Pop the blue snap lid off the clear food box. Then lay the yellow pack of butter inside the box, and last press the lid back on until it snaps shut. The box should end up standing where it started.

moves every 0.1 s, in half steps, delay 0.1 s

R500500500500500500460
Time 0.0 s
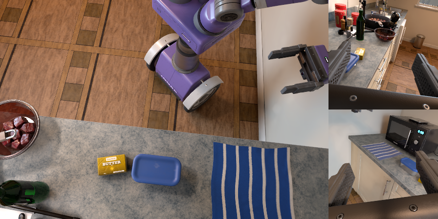C571 R456631409570507429435464433094e473617498 L580632321402507484484503599094e638638405

R506504490502502499460 L494508494
R517510474503506498460 L485520483501500497500
R531518454505510497500 L475534470501498495500
R540524439507514496500 L467544459501498495500
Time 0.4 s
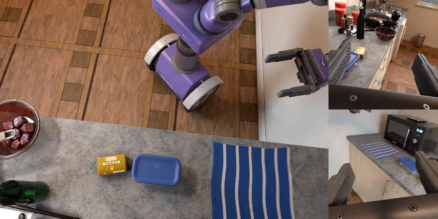C571 R458632405568507427433466434085e473616498 L578635319402508484484503599094e638638404

R548528427508518498460 L460554452502498492500
R553532417510520497463 L453562444504498491500
R555534413511522496500 L451566441504498491500
R555534413511522496500 L451566441501498490500
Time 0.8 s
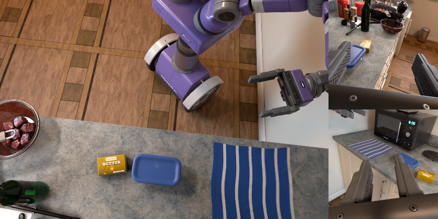C571 R469639389558510419424472442028e477614496 L569648308403514483483502599094e635640394

R555534413509522495500 L451566441501498490500
R555536413509522495500 L451566441503496489500
R554536414511522496500 L449568442503496489500
R554534414510520494500 L449568442504496491500
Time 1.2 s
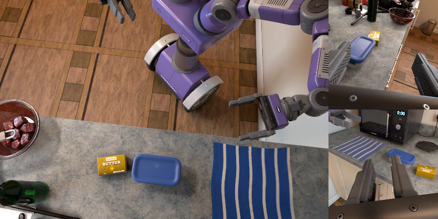C571 R482647370545515412414479453027e478613490 L557663295404522482482501598094e629645380

R555532413509520495500 L451566441504498491500
R555534413509522495500 L451566441501498490500
R555534413510522494500 L452568443501496490500
R557536415511522496500 L453570444502496492500
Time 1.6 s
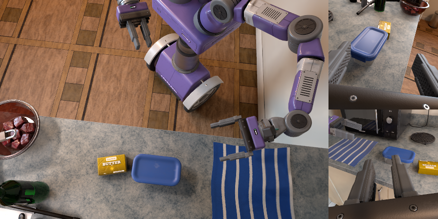C571 R494654351531520407407486466027e477615477 L546677282406529481481501598094e621653367

R557536415511522496500 L452570451502498492500
R555534413510522494500 L455570459502498492500
R555534413509522495500 L460566468501498495500
R554534414510522497500e627510413 L464564475501498495500
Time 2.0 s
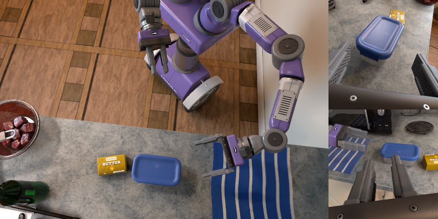C571 R507662332518527405402493480027e489616459 L536693272408535481479500598094e610663356

R554532414510522497500e636522416 L468562482
R554530414507522496500e631540422 L471558487501498497500
R550536416507522496500e616558426 L476548491
R543544421507520496500e598572430 L482536497
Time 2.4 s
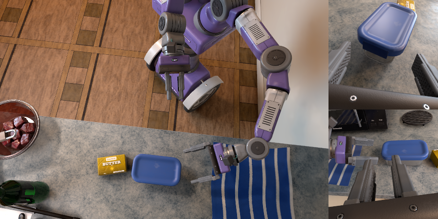C571 R519671314504534406400496495027e515621441 L529706268409537480478500598094e603671351

R534552428505518497500 L490522499
R524558439503514498500
R514560450502512496500
R505560457502510496500
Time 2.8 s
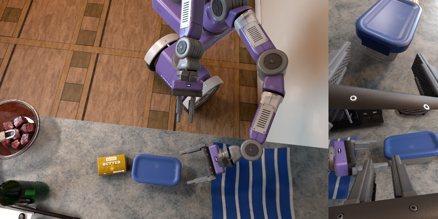C571 R525683300494539408400499506027e531637427 L527710268409537480478500598094e602675350

R501552467502506499500
R498540478502504499500e492544479
R498524489e490524487
R498508497
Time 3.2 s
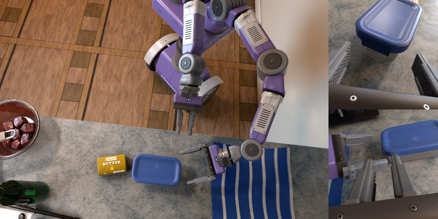C571 R526693293490541409401500511027e532651420 L527710268409537480478500598094e602675350

hold
hold
L499502498
L492512498
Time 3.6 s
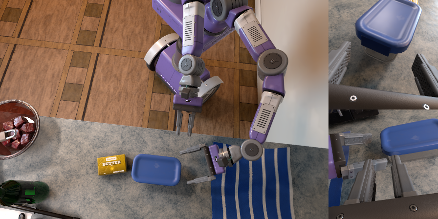C571 R526694293490541409401500511027e531652419 L527710268409537480478500598094e602675350

L484524496
L480530493
L475532494
L470524492
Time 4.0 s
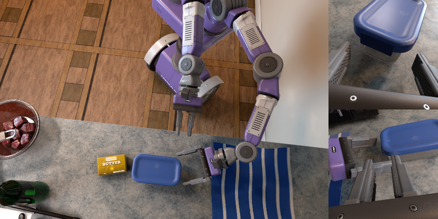C571 R525694293490541409401500511027e531652419 L524715266409537480478500598094e599678349

L467518492
L465510493
L465506493
L471502494
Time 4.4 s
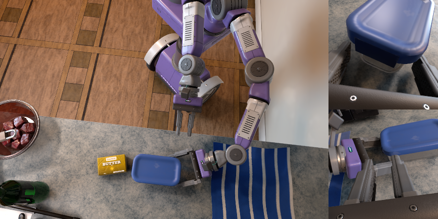C571 R525694293490541409401500511027e531652419 L516719265409537480478500598094e593682347

L478502494
L489500497
L497500499499500498500
L500500500
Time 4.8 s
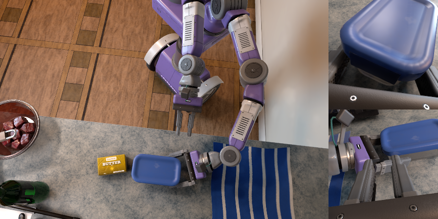C571 R525694293490541409401500511027e531652419 L512719264409537480478500598094e588683346

L500500500500500500471
hold
hold
hold
hold
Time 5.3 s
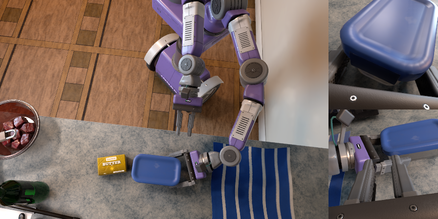C571 R526694293490541409401500511027e531652419 L512719264409537480478500598088e588683346

hold
L501498502
L502492511
L504486523
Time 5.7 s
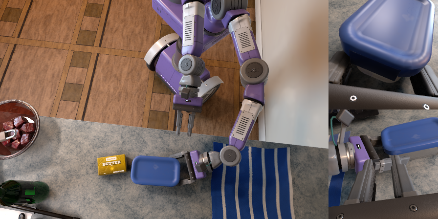C571 R525694293490541409401500511027e531652419 L512719264410538480478500598081e589682346

L509488534
L511494542
L510498545
L510498548
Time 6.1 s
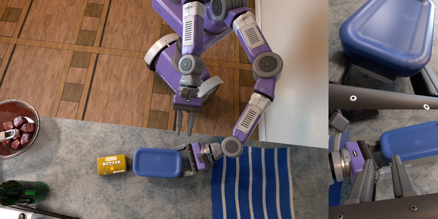C571 R525694293490541409401500511027e531652419 L514717272410538479478500598081e599677349

L510498548
L510500545
L509500543
L508502542
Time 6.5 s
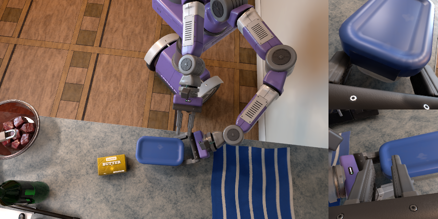C571 R526694293490541409401500511027e531652419 L516717282410538479478501598081e609673353

L507506531
L504512519500500500513
L502510508
hold
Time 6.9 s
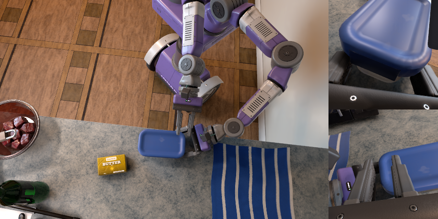C571 R526694293490541409401500511027e531652419 L518719288410538479478501598081e614672356

R500500500
L500500500500502500500
L500500500500506500500
L500502500502512499500
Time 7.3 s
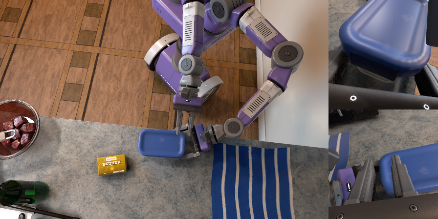C571 R526694293490541409401500511027e531652419 L518719288409538480479501598094e614672356

L498502501502514499500
L498500501500516500500
L500500500498516501500
L500500500500516500500
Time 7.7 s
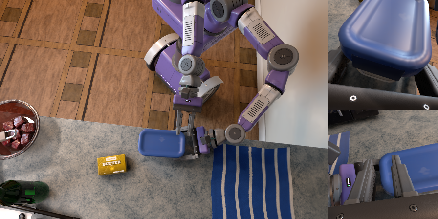C571 R526694293490541409401500511027e531652419 L517719289408538491490500600094e611674354

L500500500500516500500
L498500501500516500500
L499500503500516500500
L501500502500516500500
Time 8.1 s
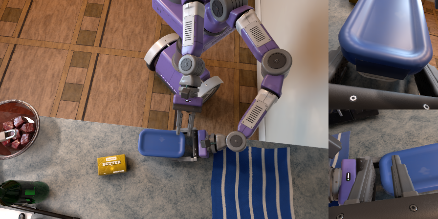C571 R526694293490541409401500511027e531652419 L517719289407538502502500600094e606676352

L500500500500512500500
L500500500500508500500
L501500502500506500500
hold
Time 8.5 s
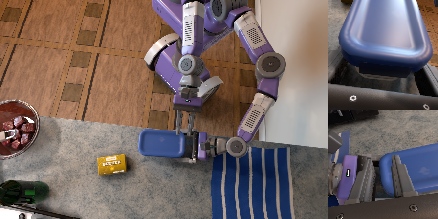C571 R525694293490541409401500511027e531652419 L518719289408538510511500599094e602678350

hold
L500500500500500500471
hold
hold
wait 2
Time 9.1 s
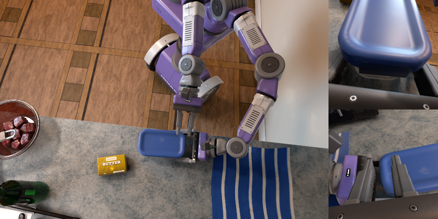C571 R526694293490541409401500511027e531652419 L518719289408538511512500599086e601679349

hold
hold
hold
R503514493500496500500
R508526486498494501500
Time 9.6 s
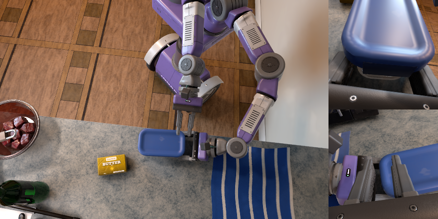C571 R526694293490541409401500511027e531652419 L518719289408538511512500599078e601679349

R507532484498494501500
R506530487500494500500
R502524492500494500500
R502518496
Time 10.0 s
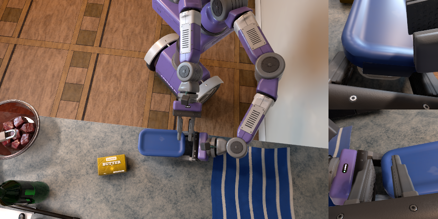C571 R527701290495540409400500506027e529658417 L518719289408538511512500599078e601679349

R502518499
R502514499
R500508500
hold
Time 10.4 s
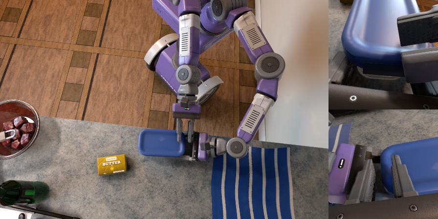C571 R527704290495540409400500505027e529661416 L518719289408538511512500599078e601679349

hold
R500500500500500500473
hold
hold
hold
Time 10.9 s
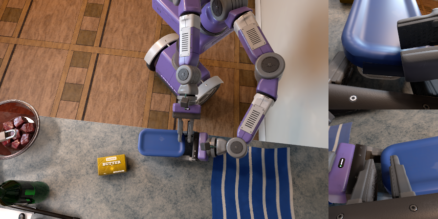C571 R527704290495540408400500505015e529661416 L518719289408538511512500599078e601679349

R500500500
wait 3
R500494500 L499502498
R500488500 L499504498
R500480500
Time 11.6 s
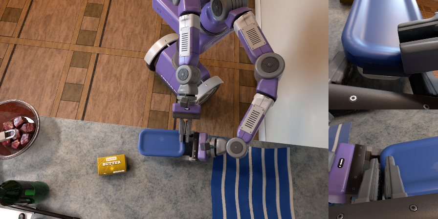C571 R527704290495540409400500505010e529661416 L518719289408538511512500599078e601679349

R502474499500500500500
R504468500
R504462500
R501478502
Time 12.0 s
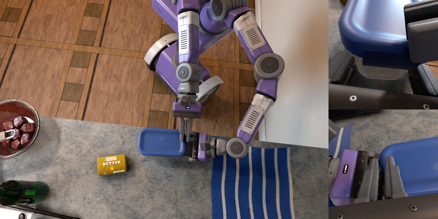C571 R527699290495540409400500505010e527659416 L518719289408537511512500599078e601679349

R497482499 L500504500
R499488498
hold
hold
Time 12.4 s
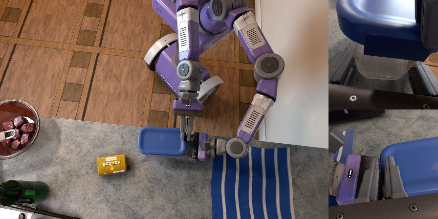C571 R527696290495540409400500505010e526657417 L518719289408537511512500599078e601679349

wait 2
R489486502 L500502500502500499516
R474476504 L500500500
R448480510 L500500500499500498500
R425492515
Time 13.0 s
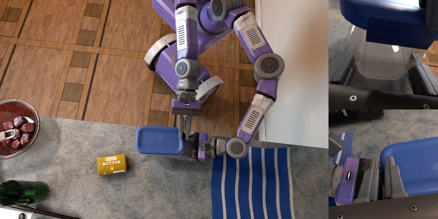C571 R525694290495540409400500505010e524655417 L518719289408537511512500599078e601679349

R408498518500498500500
R398498521 L503500501500498500500
R396498520 L519498500500496500500
R398498521 L538492498502494499500
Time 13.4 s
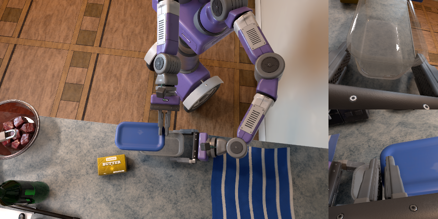C571 R505692294496540409400500505010e510650420 L518719289408538510511500599094e601679349

R396498520 L552480497502490499500
R396498520 L556464499501490497500
R396498520 L550440503501488495500
R400498520 L541420510502486492500
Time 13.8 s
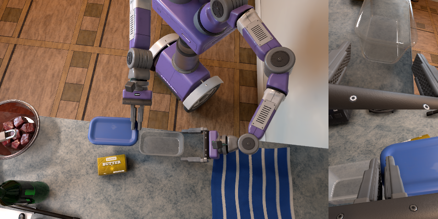C571 R483692298496541409400500505010e490651425 L528715289408539504505500600094e609674353

R411496518 L527416530502480487500
R426496516 L515420552503472486500
R448498510 L508426565503468486500
R465500507 L505432567503468486500
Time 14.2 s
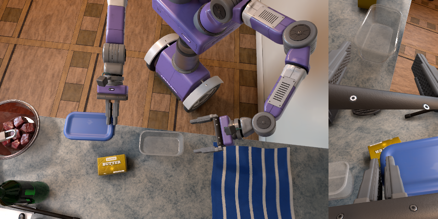C571 R463691302496541409400500505010e474660430 L535697295412547490488498599094e618652366

R483500503 L502440562503472486500
L502444557504474488500
R501500497 L495452547504476488500
L487462536503480489500
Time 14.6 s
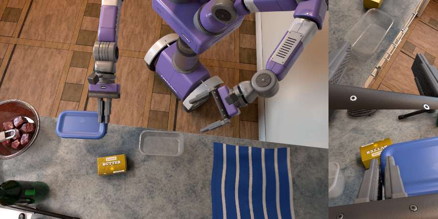C571 R458691303496540409400500504010e472663431 L535683308422556472465498594094e616626387

R500500500 L481466527504480491500
L468470517502482492500
L439482495502484492500
L419498474503488493500
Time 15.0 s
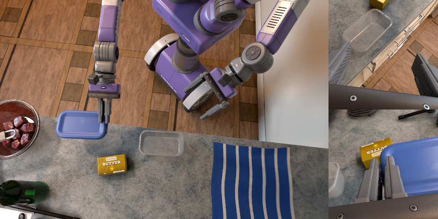C571 R458691303496540409400500505010e472663431 L531675315432563462451499587094e605614399

L425510463
L441514460
L443514455
L432522448498502501500
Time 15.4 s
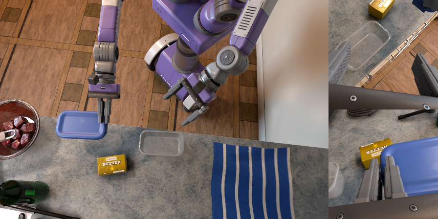C571 R458691303496540409400500505010e472663431 L515677308436565460446499584094e579608395

L420528440
L418530440500502500500
L417528442500502500500
L417526442500502500500
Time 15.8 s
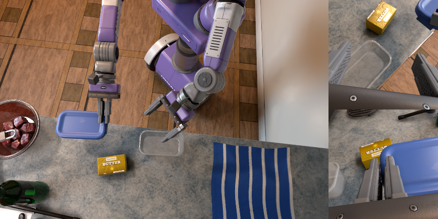C571 R458691303496540409400500505010e472663431 L499683295436565461448500585094e554615385

L418526440498502501500
L416526438498502501500
L420526440
L425524445500502500500
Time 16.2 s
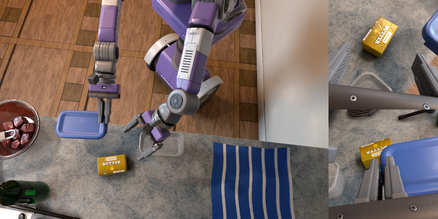C571 R458691303496540409400500505010e472663431 L480689282435566462450500586094e539631374

L433524449
L447536462500498500500
L463544473499494498500
L481540483499494498500
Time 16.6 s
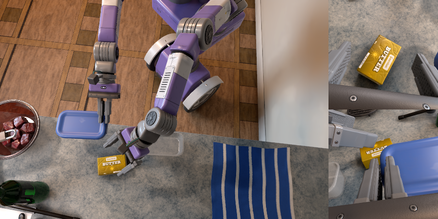C571 R458691303496540409400500505010e472663431 L466697272435567463450499587094e531653363

L493530492499494498500
L501514497
hold
L500498500
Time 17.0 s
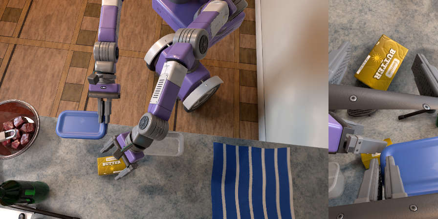C571 R458691303496540409400500505010e472663431 L463704270438568461447500585094e530660361

hold
L500502500
L501512502
L501524502501500502500
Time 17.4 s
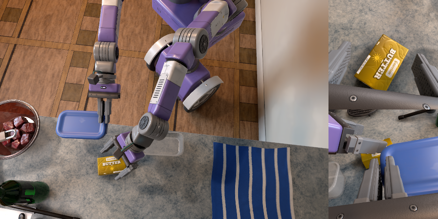C571 R458691303496540409400500505010e472663431 L463704270438567461447500585094e530659361

L500532500
L502536499
L500530500
L500522500
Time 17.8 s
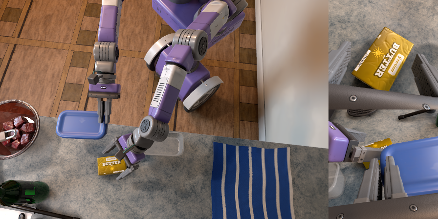C571 R458691303496540409400500505010e472663431 L464711270437567461447500585094e529661361

L500512500
hold
L500500500
L500500500500500500497
hold
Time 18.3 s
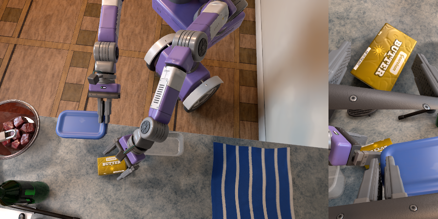C571 R458691303496540409400500505010e472663431 L464714270437567461447500585094e529662361

hold
L500500500500500500497
hold
L500500500500500500497
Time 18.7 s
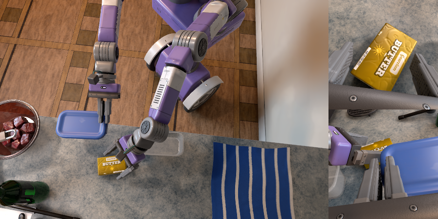C571 R458691303496540409400500505010e472663431 L464714270437567461447499585088e529662361

hold
L500500500500500500497
hold
L500500500500500500497
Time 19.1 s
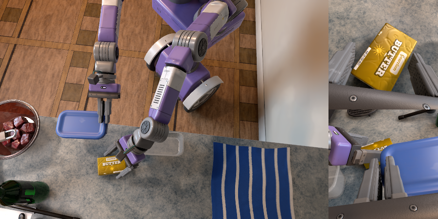C571 R458691303496540409400500505010e472663431 L464714270437567461447499585082e529662361

hold
L500500500500500500497
hold
L500502500500500500497
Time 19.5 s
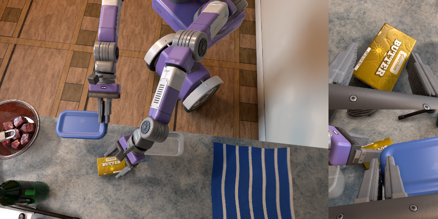C571 R458691303496540409400500505010e472663431 L464713270437567461447500585076e529662361

hold
L500502500500500500497
hold
L500502500500500500497
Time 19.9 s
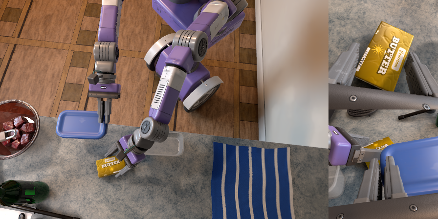C571 R458691303496540409400500505010e472663431 L464713270437567461447500585070e529662361

hold
L498500501500500500497
hold
L500500500500500500497
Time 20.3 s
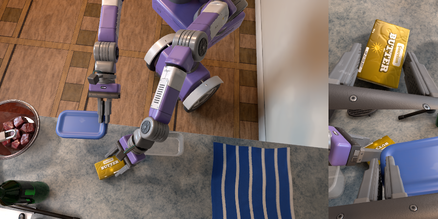C571 R458691303496540409400500505010e472663431 L464714270437567461447500585065e529662361

hold
L499500498500498500497
hold
L500500500500500500500
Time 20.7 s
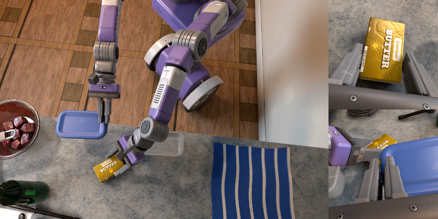C571 R458691303496540409400500505010e472663431 L464714270437567461447500585061e529662361

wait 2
L500480500
L500458500
L500434500
L505422501500502500500
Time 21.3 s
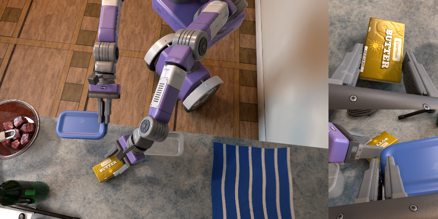C571 R458691303496540409400500505010e472663431 L463710270437567461447500585061e529660361

L518420508500508496500
L537432515501514490500
L552456525503522486500
L567478530505526481500e521472499
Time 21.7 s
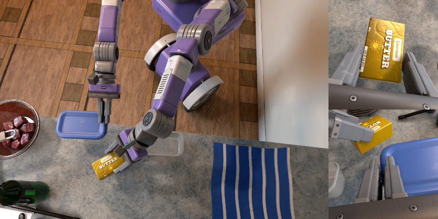C571 R458691303496540409400500504010e472663431 L468694272438570465452501588061e533654362

L574492530507528480500
L573494533507528480500
L575496532506528478500
L576494534504528479500
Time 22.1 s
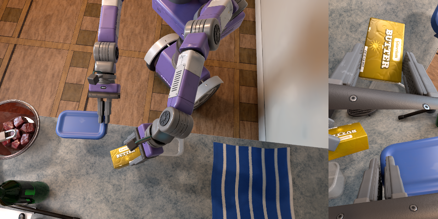C571 R458691303496540409400500504010e472663431 L483691278444580480471503596061e538648362

L575496532504528479500
L572494531507528480500
L565496527506524483500
L553496522503520486500
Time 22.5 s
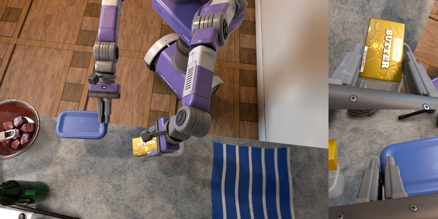C571 R458691303496540409400500504010e472663431 L499689285455589494492502600061e543644361

L538496517503516489500
L526498512502510492500
L513500506
L504498502502502499500
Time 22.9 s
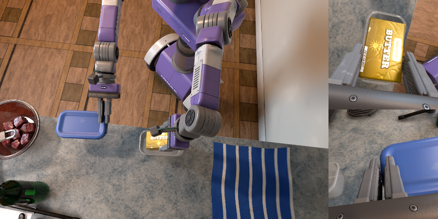C571 R458691303496540409400500505010e472663431 L508689289462593501504500600061e545642362

hold
L500500500500500500500
hold
hold
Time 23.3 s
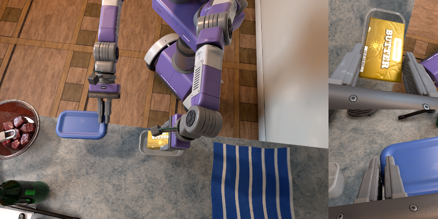C571 R458691303496540409400500505010e472663431 L509689289463593502505500600061e545643361

L499512503
L499528503499500503500
L498538501
L500540500e486504504
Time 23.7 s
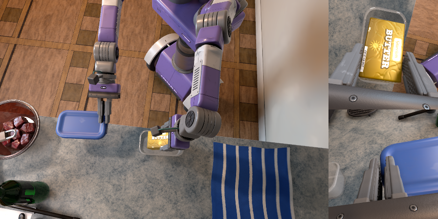C571 R458691303496540409400500505010e472663431 L509692290462593502505500600061e544642362

L500540500
L500538500
R500500500 L501530502
L503520501
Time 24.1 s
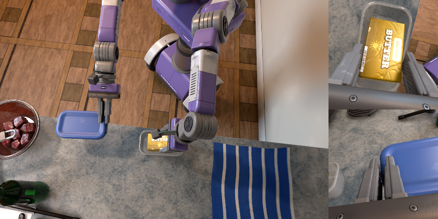C571 R458691303496540409400500505010e472663431 L508701289462592502505500600061e542643363

L500514500
L500514500500500500509
L500510500
hold
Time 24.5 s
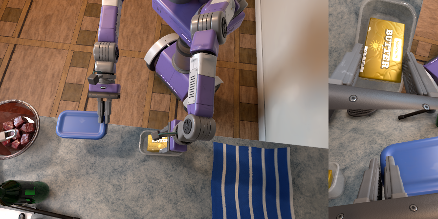C571 R458691303496540409400500505010e472663430 L509706290462592502505500600061e541644363

hold
L501496502
L502482499
L504466500501500502500
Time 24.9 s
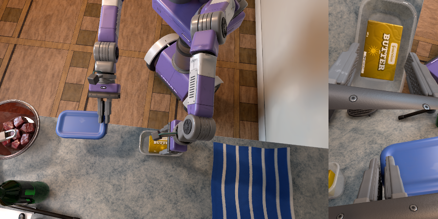C571 R458691303496540409400500505010e472663430 L509706290462592502505500600070e541643363

L516452500501500506500
L531448498502500511500
L555454498501500518500
L572460496501500525500
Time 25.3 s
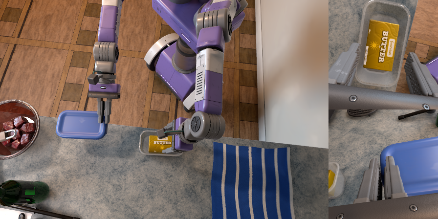C571 R458691303496540409400500504010e472663430 L512696289458591502505500600070e545640362

L581464496500500528500
L586466495501500530500
L584468496503500528500
L581470496502500527500
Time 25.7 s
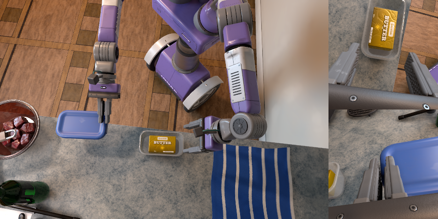C571 R458691303496540409400500504010e472663430 L529688289440580502505500600070e559635362

L570472496501502525500
L559476497501500521500
L543484498502500515500
L530490499502500511500
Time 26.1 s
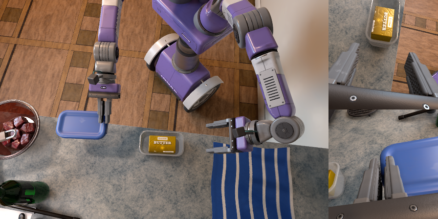C571 R458691303496540409400500504010e472663430 L545682288427568503505501600070e572637359

L515496498
hold
hold
hold
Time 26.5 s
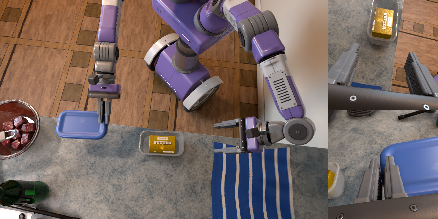C571 R458691303496540409400500505010e472663430 L549680287423564504505500600070e575639358

R519500496
R538500494
R558500489
R572500485
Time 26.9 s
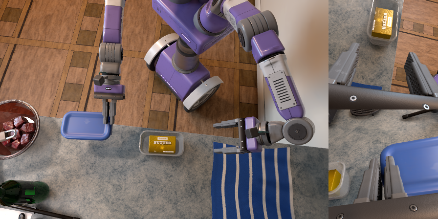C571 R463692302496540409400500505010e474661430 L549680287424564504505500600070e575639358

R588502483
R594502481
R596502482
R596498482500502500500
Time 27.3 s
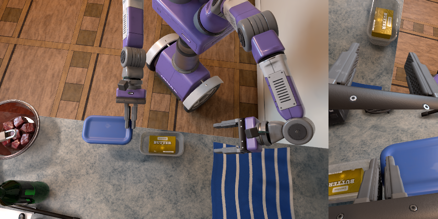C571 R483692298496540409400500504010e486653425 L549680287424564504505500600070e575639358

R598500481
R597502479
R597502479
R595502480
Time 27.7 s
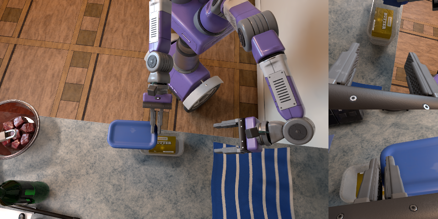C571 R504692294495541409400500505010e507649421 L549680287424564504505500600070e575639358

R592500482
R583502483e561526489
R563510488e550526491
R544516492e532522495
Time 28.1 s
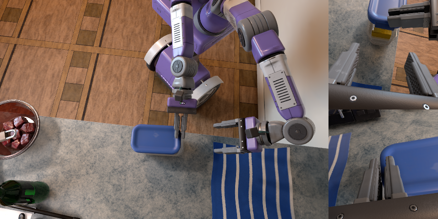C571 R524693290495541409400500505010e521654418 L549680287424564504505500600070e575638358

R519524496e518518494
R502528499e512512497
R498528501e510510497
R500522500e505510497
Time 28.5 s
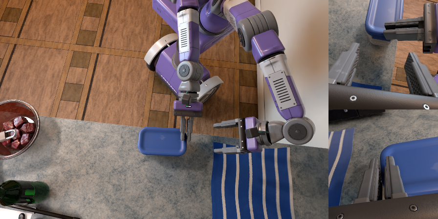C571 R528698290495541409400500505010e526658416 L549680287424564504505500600070e575638358

R497514499
hold
hold
hold
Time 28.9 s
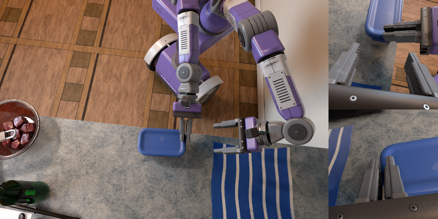C571 R527700289495540409400500505010e527659416 L549680288424564504505500600070e575639358

hold
R500502500501500502500
R500506500
R500508500501500502500
R501508502
R501508502
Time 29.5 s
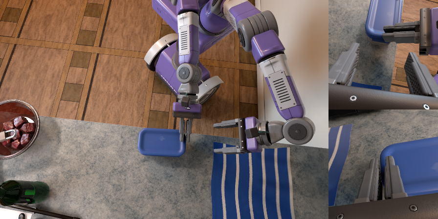C571 R527702289495541409400499505010e527660416 L549680287424564504505500600070e575639358

R500510500
R500510500
R500508500
hold
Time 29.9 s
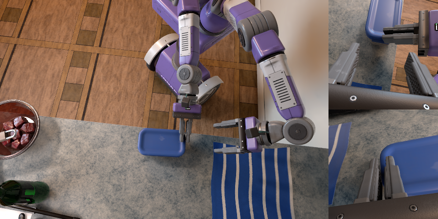C571 R527703290495541409400498505010e528661416 L549680287424564504505500600070e575639358

hold
R500498500500500500511
hold
hold
R500500500
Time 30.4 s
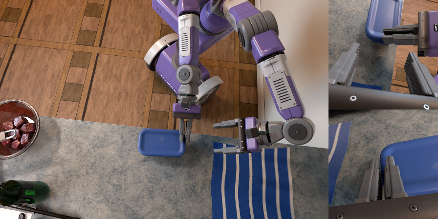C571 R527704290495541409400499505010e527661416 L549680287424564504505500600070e575639358

hold
hold
R500498500 L498502501500500500524
R497486499 L492516502499496505500
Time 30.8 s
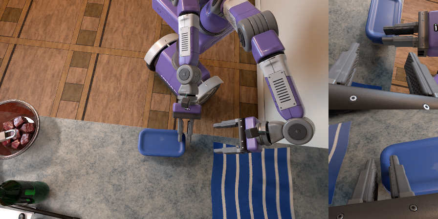C571 R527704290495541409400499505021e527661416 L549680288424564504505500600070e575639358

R490472499500500500491 L484532505499490510500e484482512
R471474499 L476550510498484515500
R450486497 L468564512498480520500
R436498498499500498500 L464576514497476523500
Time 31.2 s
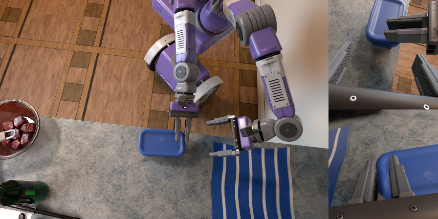C571 R523699289495541409400499505021e524659416 L545689289418557495496502600094e572635360

R433500498 L462582514498474524500
R441506498 L462578514497476523500
R455510499 L464574510498480520500
R476518498 L463562504498486513500e481526483
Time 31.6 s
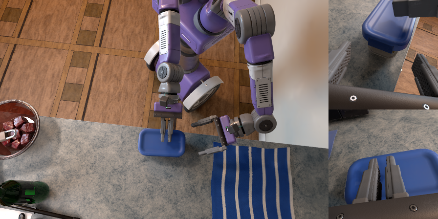C571 R510700289495541409400499505012e513660416 L536706292411541479477501597094e571634360

R492520498499500498500 L461550500501494506500
R497514499 L456538496501498502500
L454530493
L454518490
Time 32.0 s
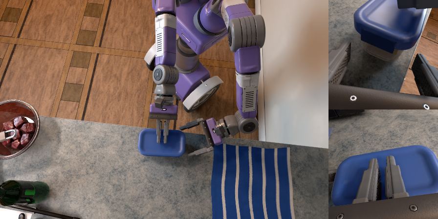C571 R507703289495540409400500505012e511662415 L527717291411537474472500596094e567640357

L456510489
L462504490
L469502491
L483502494
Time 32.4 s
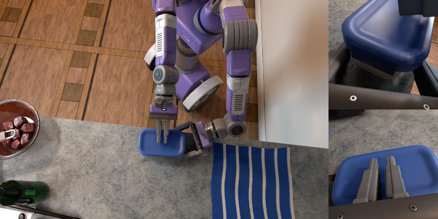C571 R507703289495540409400500505012e511662415 L518719289411537475473500596094e563643356

hold
hold
L500498500500500500471
hold
hold
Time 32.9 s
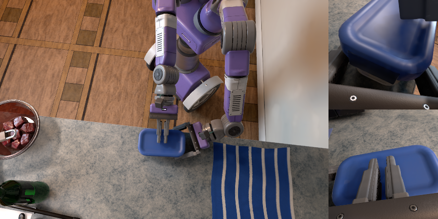C571 R507703289495540409400500505012e511662415 L517719289411537475473500596094e562643356

hold
hold
hold
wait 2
R498504501
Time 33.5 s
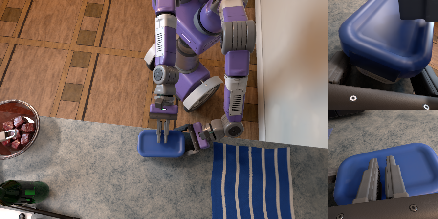C571 R507703289495540409400500505012e511662415 L517719289411537475473500596081e562643356

R498508501
R500510500
R502512499
R500514500
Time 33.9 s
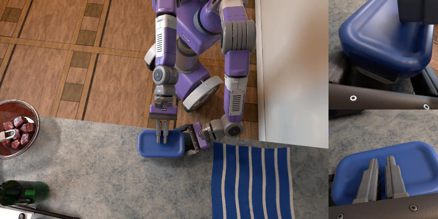C571 R507704289495540408400500505012e511662415 L517719289411537475473500596081e562643356

R501520502
R501524502
R501528502
R499534503
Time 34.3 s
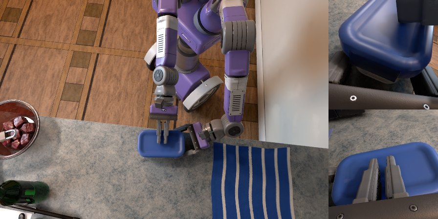C571 R507704288496538408400500505012e512663415 L517719289411538474472500596081e562644356

R500538504
R499544505
R499548505
R499554505
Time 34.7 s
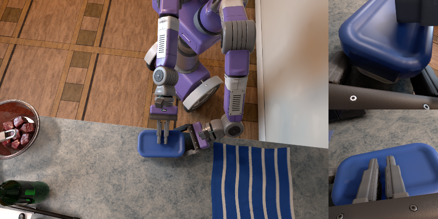C571 R508704288496536407400500505012e514663415 L517719289411538474472500596081e562644356

R499558505
R498562508 L500500500
R496566509
R496572509
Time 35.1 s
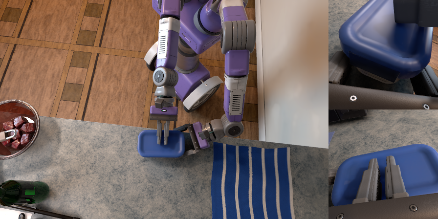C571 R508704288496535406400500504012e515664414 L517719289411538474472500596081e562644355

R498504497500500500500 L498504497500500500500
hold
R502504499
hold
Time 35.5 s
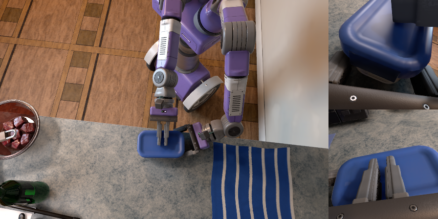C571 R508704287496533406400500504012e516665414 L517719288411537474473500596081e562644355

hold
hold
R500502500
R501486502
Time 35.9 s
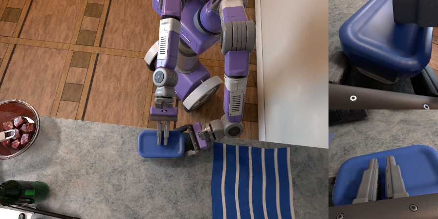C571 R508704287496534406400500504012e515665414 L517719288411537474472500596081e562644355

R499468505504500500540
R498450520509500499540
R499444538513500499540
R506446561521500499540
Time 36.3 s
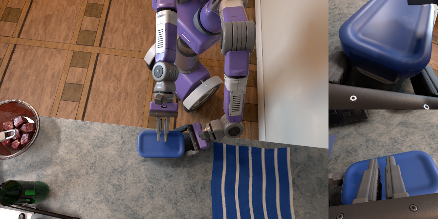C571 R507696290496538408400501504012e512658416 L517719288411537474472500596081e562644355

R506454580527500498540
R506458587530500499540
R505462586530500499540
R506466576525500499538
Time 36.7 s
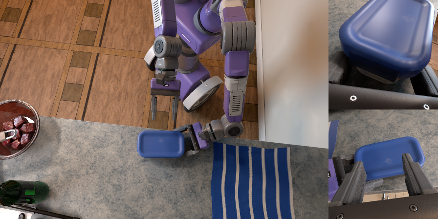C571 R509686307496555417400500505063e505638427 L517719288411537474472500596081e562644355

R505472562522500498500
R503482545517500497500
R501488530511500498500
R499496514506500499500
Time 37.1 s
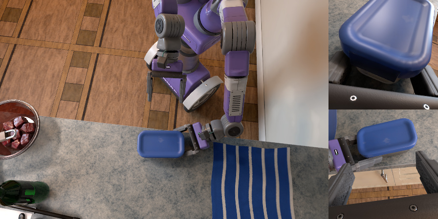C571 R510680320497566425400501504094e499629436 L517719288411537474472500596081e562644355

R499498503
hold
hold
hold
R500500500 L499494491
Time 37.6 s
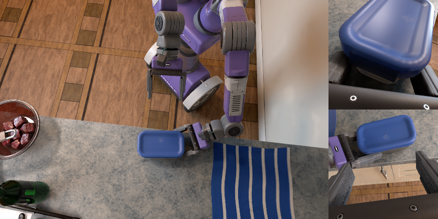C571 R510680321497568426400501504094e499628437 L517719288411537474472500596081e562644355

L498486480502502499500
L494484466500504500500
L493490457498506501500
L493496453499506503500
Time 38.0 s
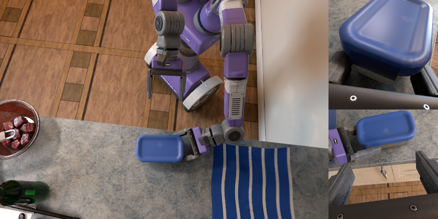C571 R510679321497567426400501504094e499628437 L516717283411538477475500597081e562646354

L493500453501504502500
L493498453498504501500
L493498453498504501500
L494500455500504500500
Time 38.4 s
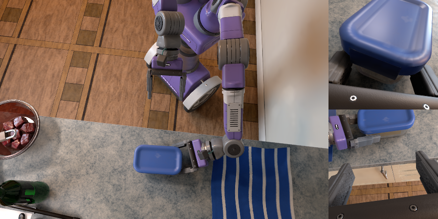C571 R510679321497567426400501504094e499628437 L514717273410538481479500598081e562656350

L493502457500504500500
L496508470498504501500
L497514483498502501513
L499510494
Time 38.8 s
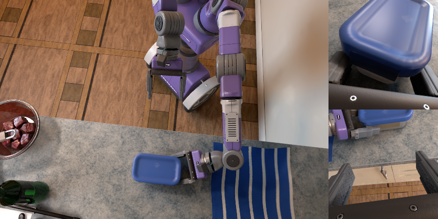C571 R510680321497568426400501504094e499628437 L513719265409538484483500598081e564672346

L499504498
hold
L503500501
L516498504
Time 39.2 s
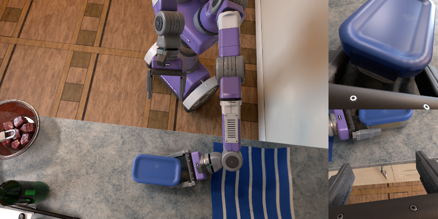C571 R510680321497568426400501504094e499628437 L513719264409538484482500598094e565674345

L533492508
L548484511502500496500
L553472515502500492500
L550454517503498482500
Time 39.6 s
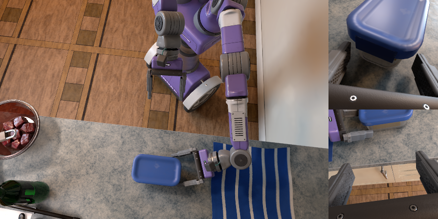C571 R510680321497568426400501504094e499628437 L521717266410539484482499598094e567669346

L545436517505496474500
L544426518505496469500e487418529
L544428518505498469500e485432530
L537436515507498473500
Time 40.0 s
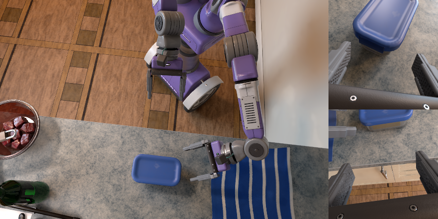C571 R510679321497568426400501504094e499628437 L531703270419557483480500598094e566652351

L529448513506498478500
L520462509504498484500
L516474507503498489500
L508488502501500495500
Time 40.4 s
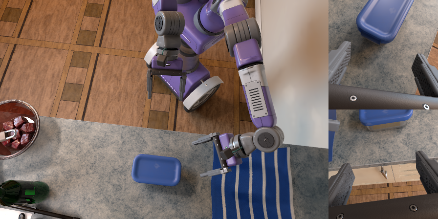C571 R510680321497567426400501504094e499628437 L537692273429569484478500597094e565643355

L503496501
hold
hold
hold
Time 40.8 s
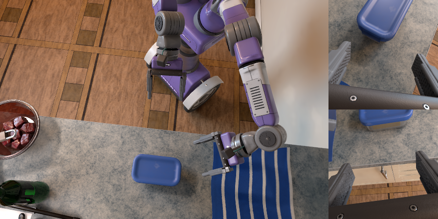C571 R510680321497568426400501504094e499628437 L538691273430570485478500598094e565642356

hold
hold
hold
hold
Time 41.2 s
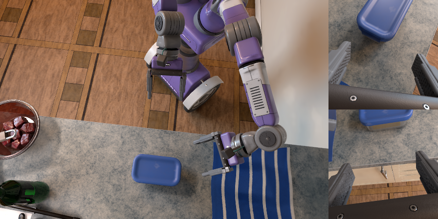C571 R510680321497568426400501504094e499628437 L538691273430570485478500598094e565642356

hold
hold
hold
hold
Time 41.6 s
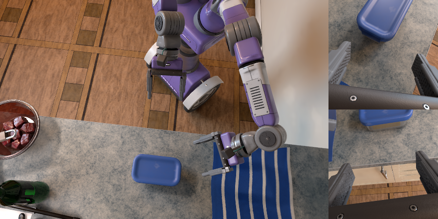C571 R510679321497568426400501504094e499628437 L538691273430570485478500598094e565642356

done
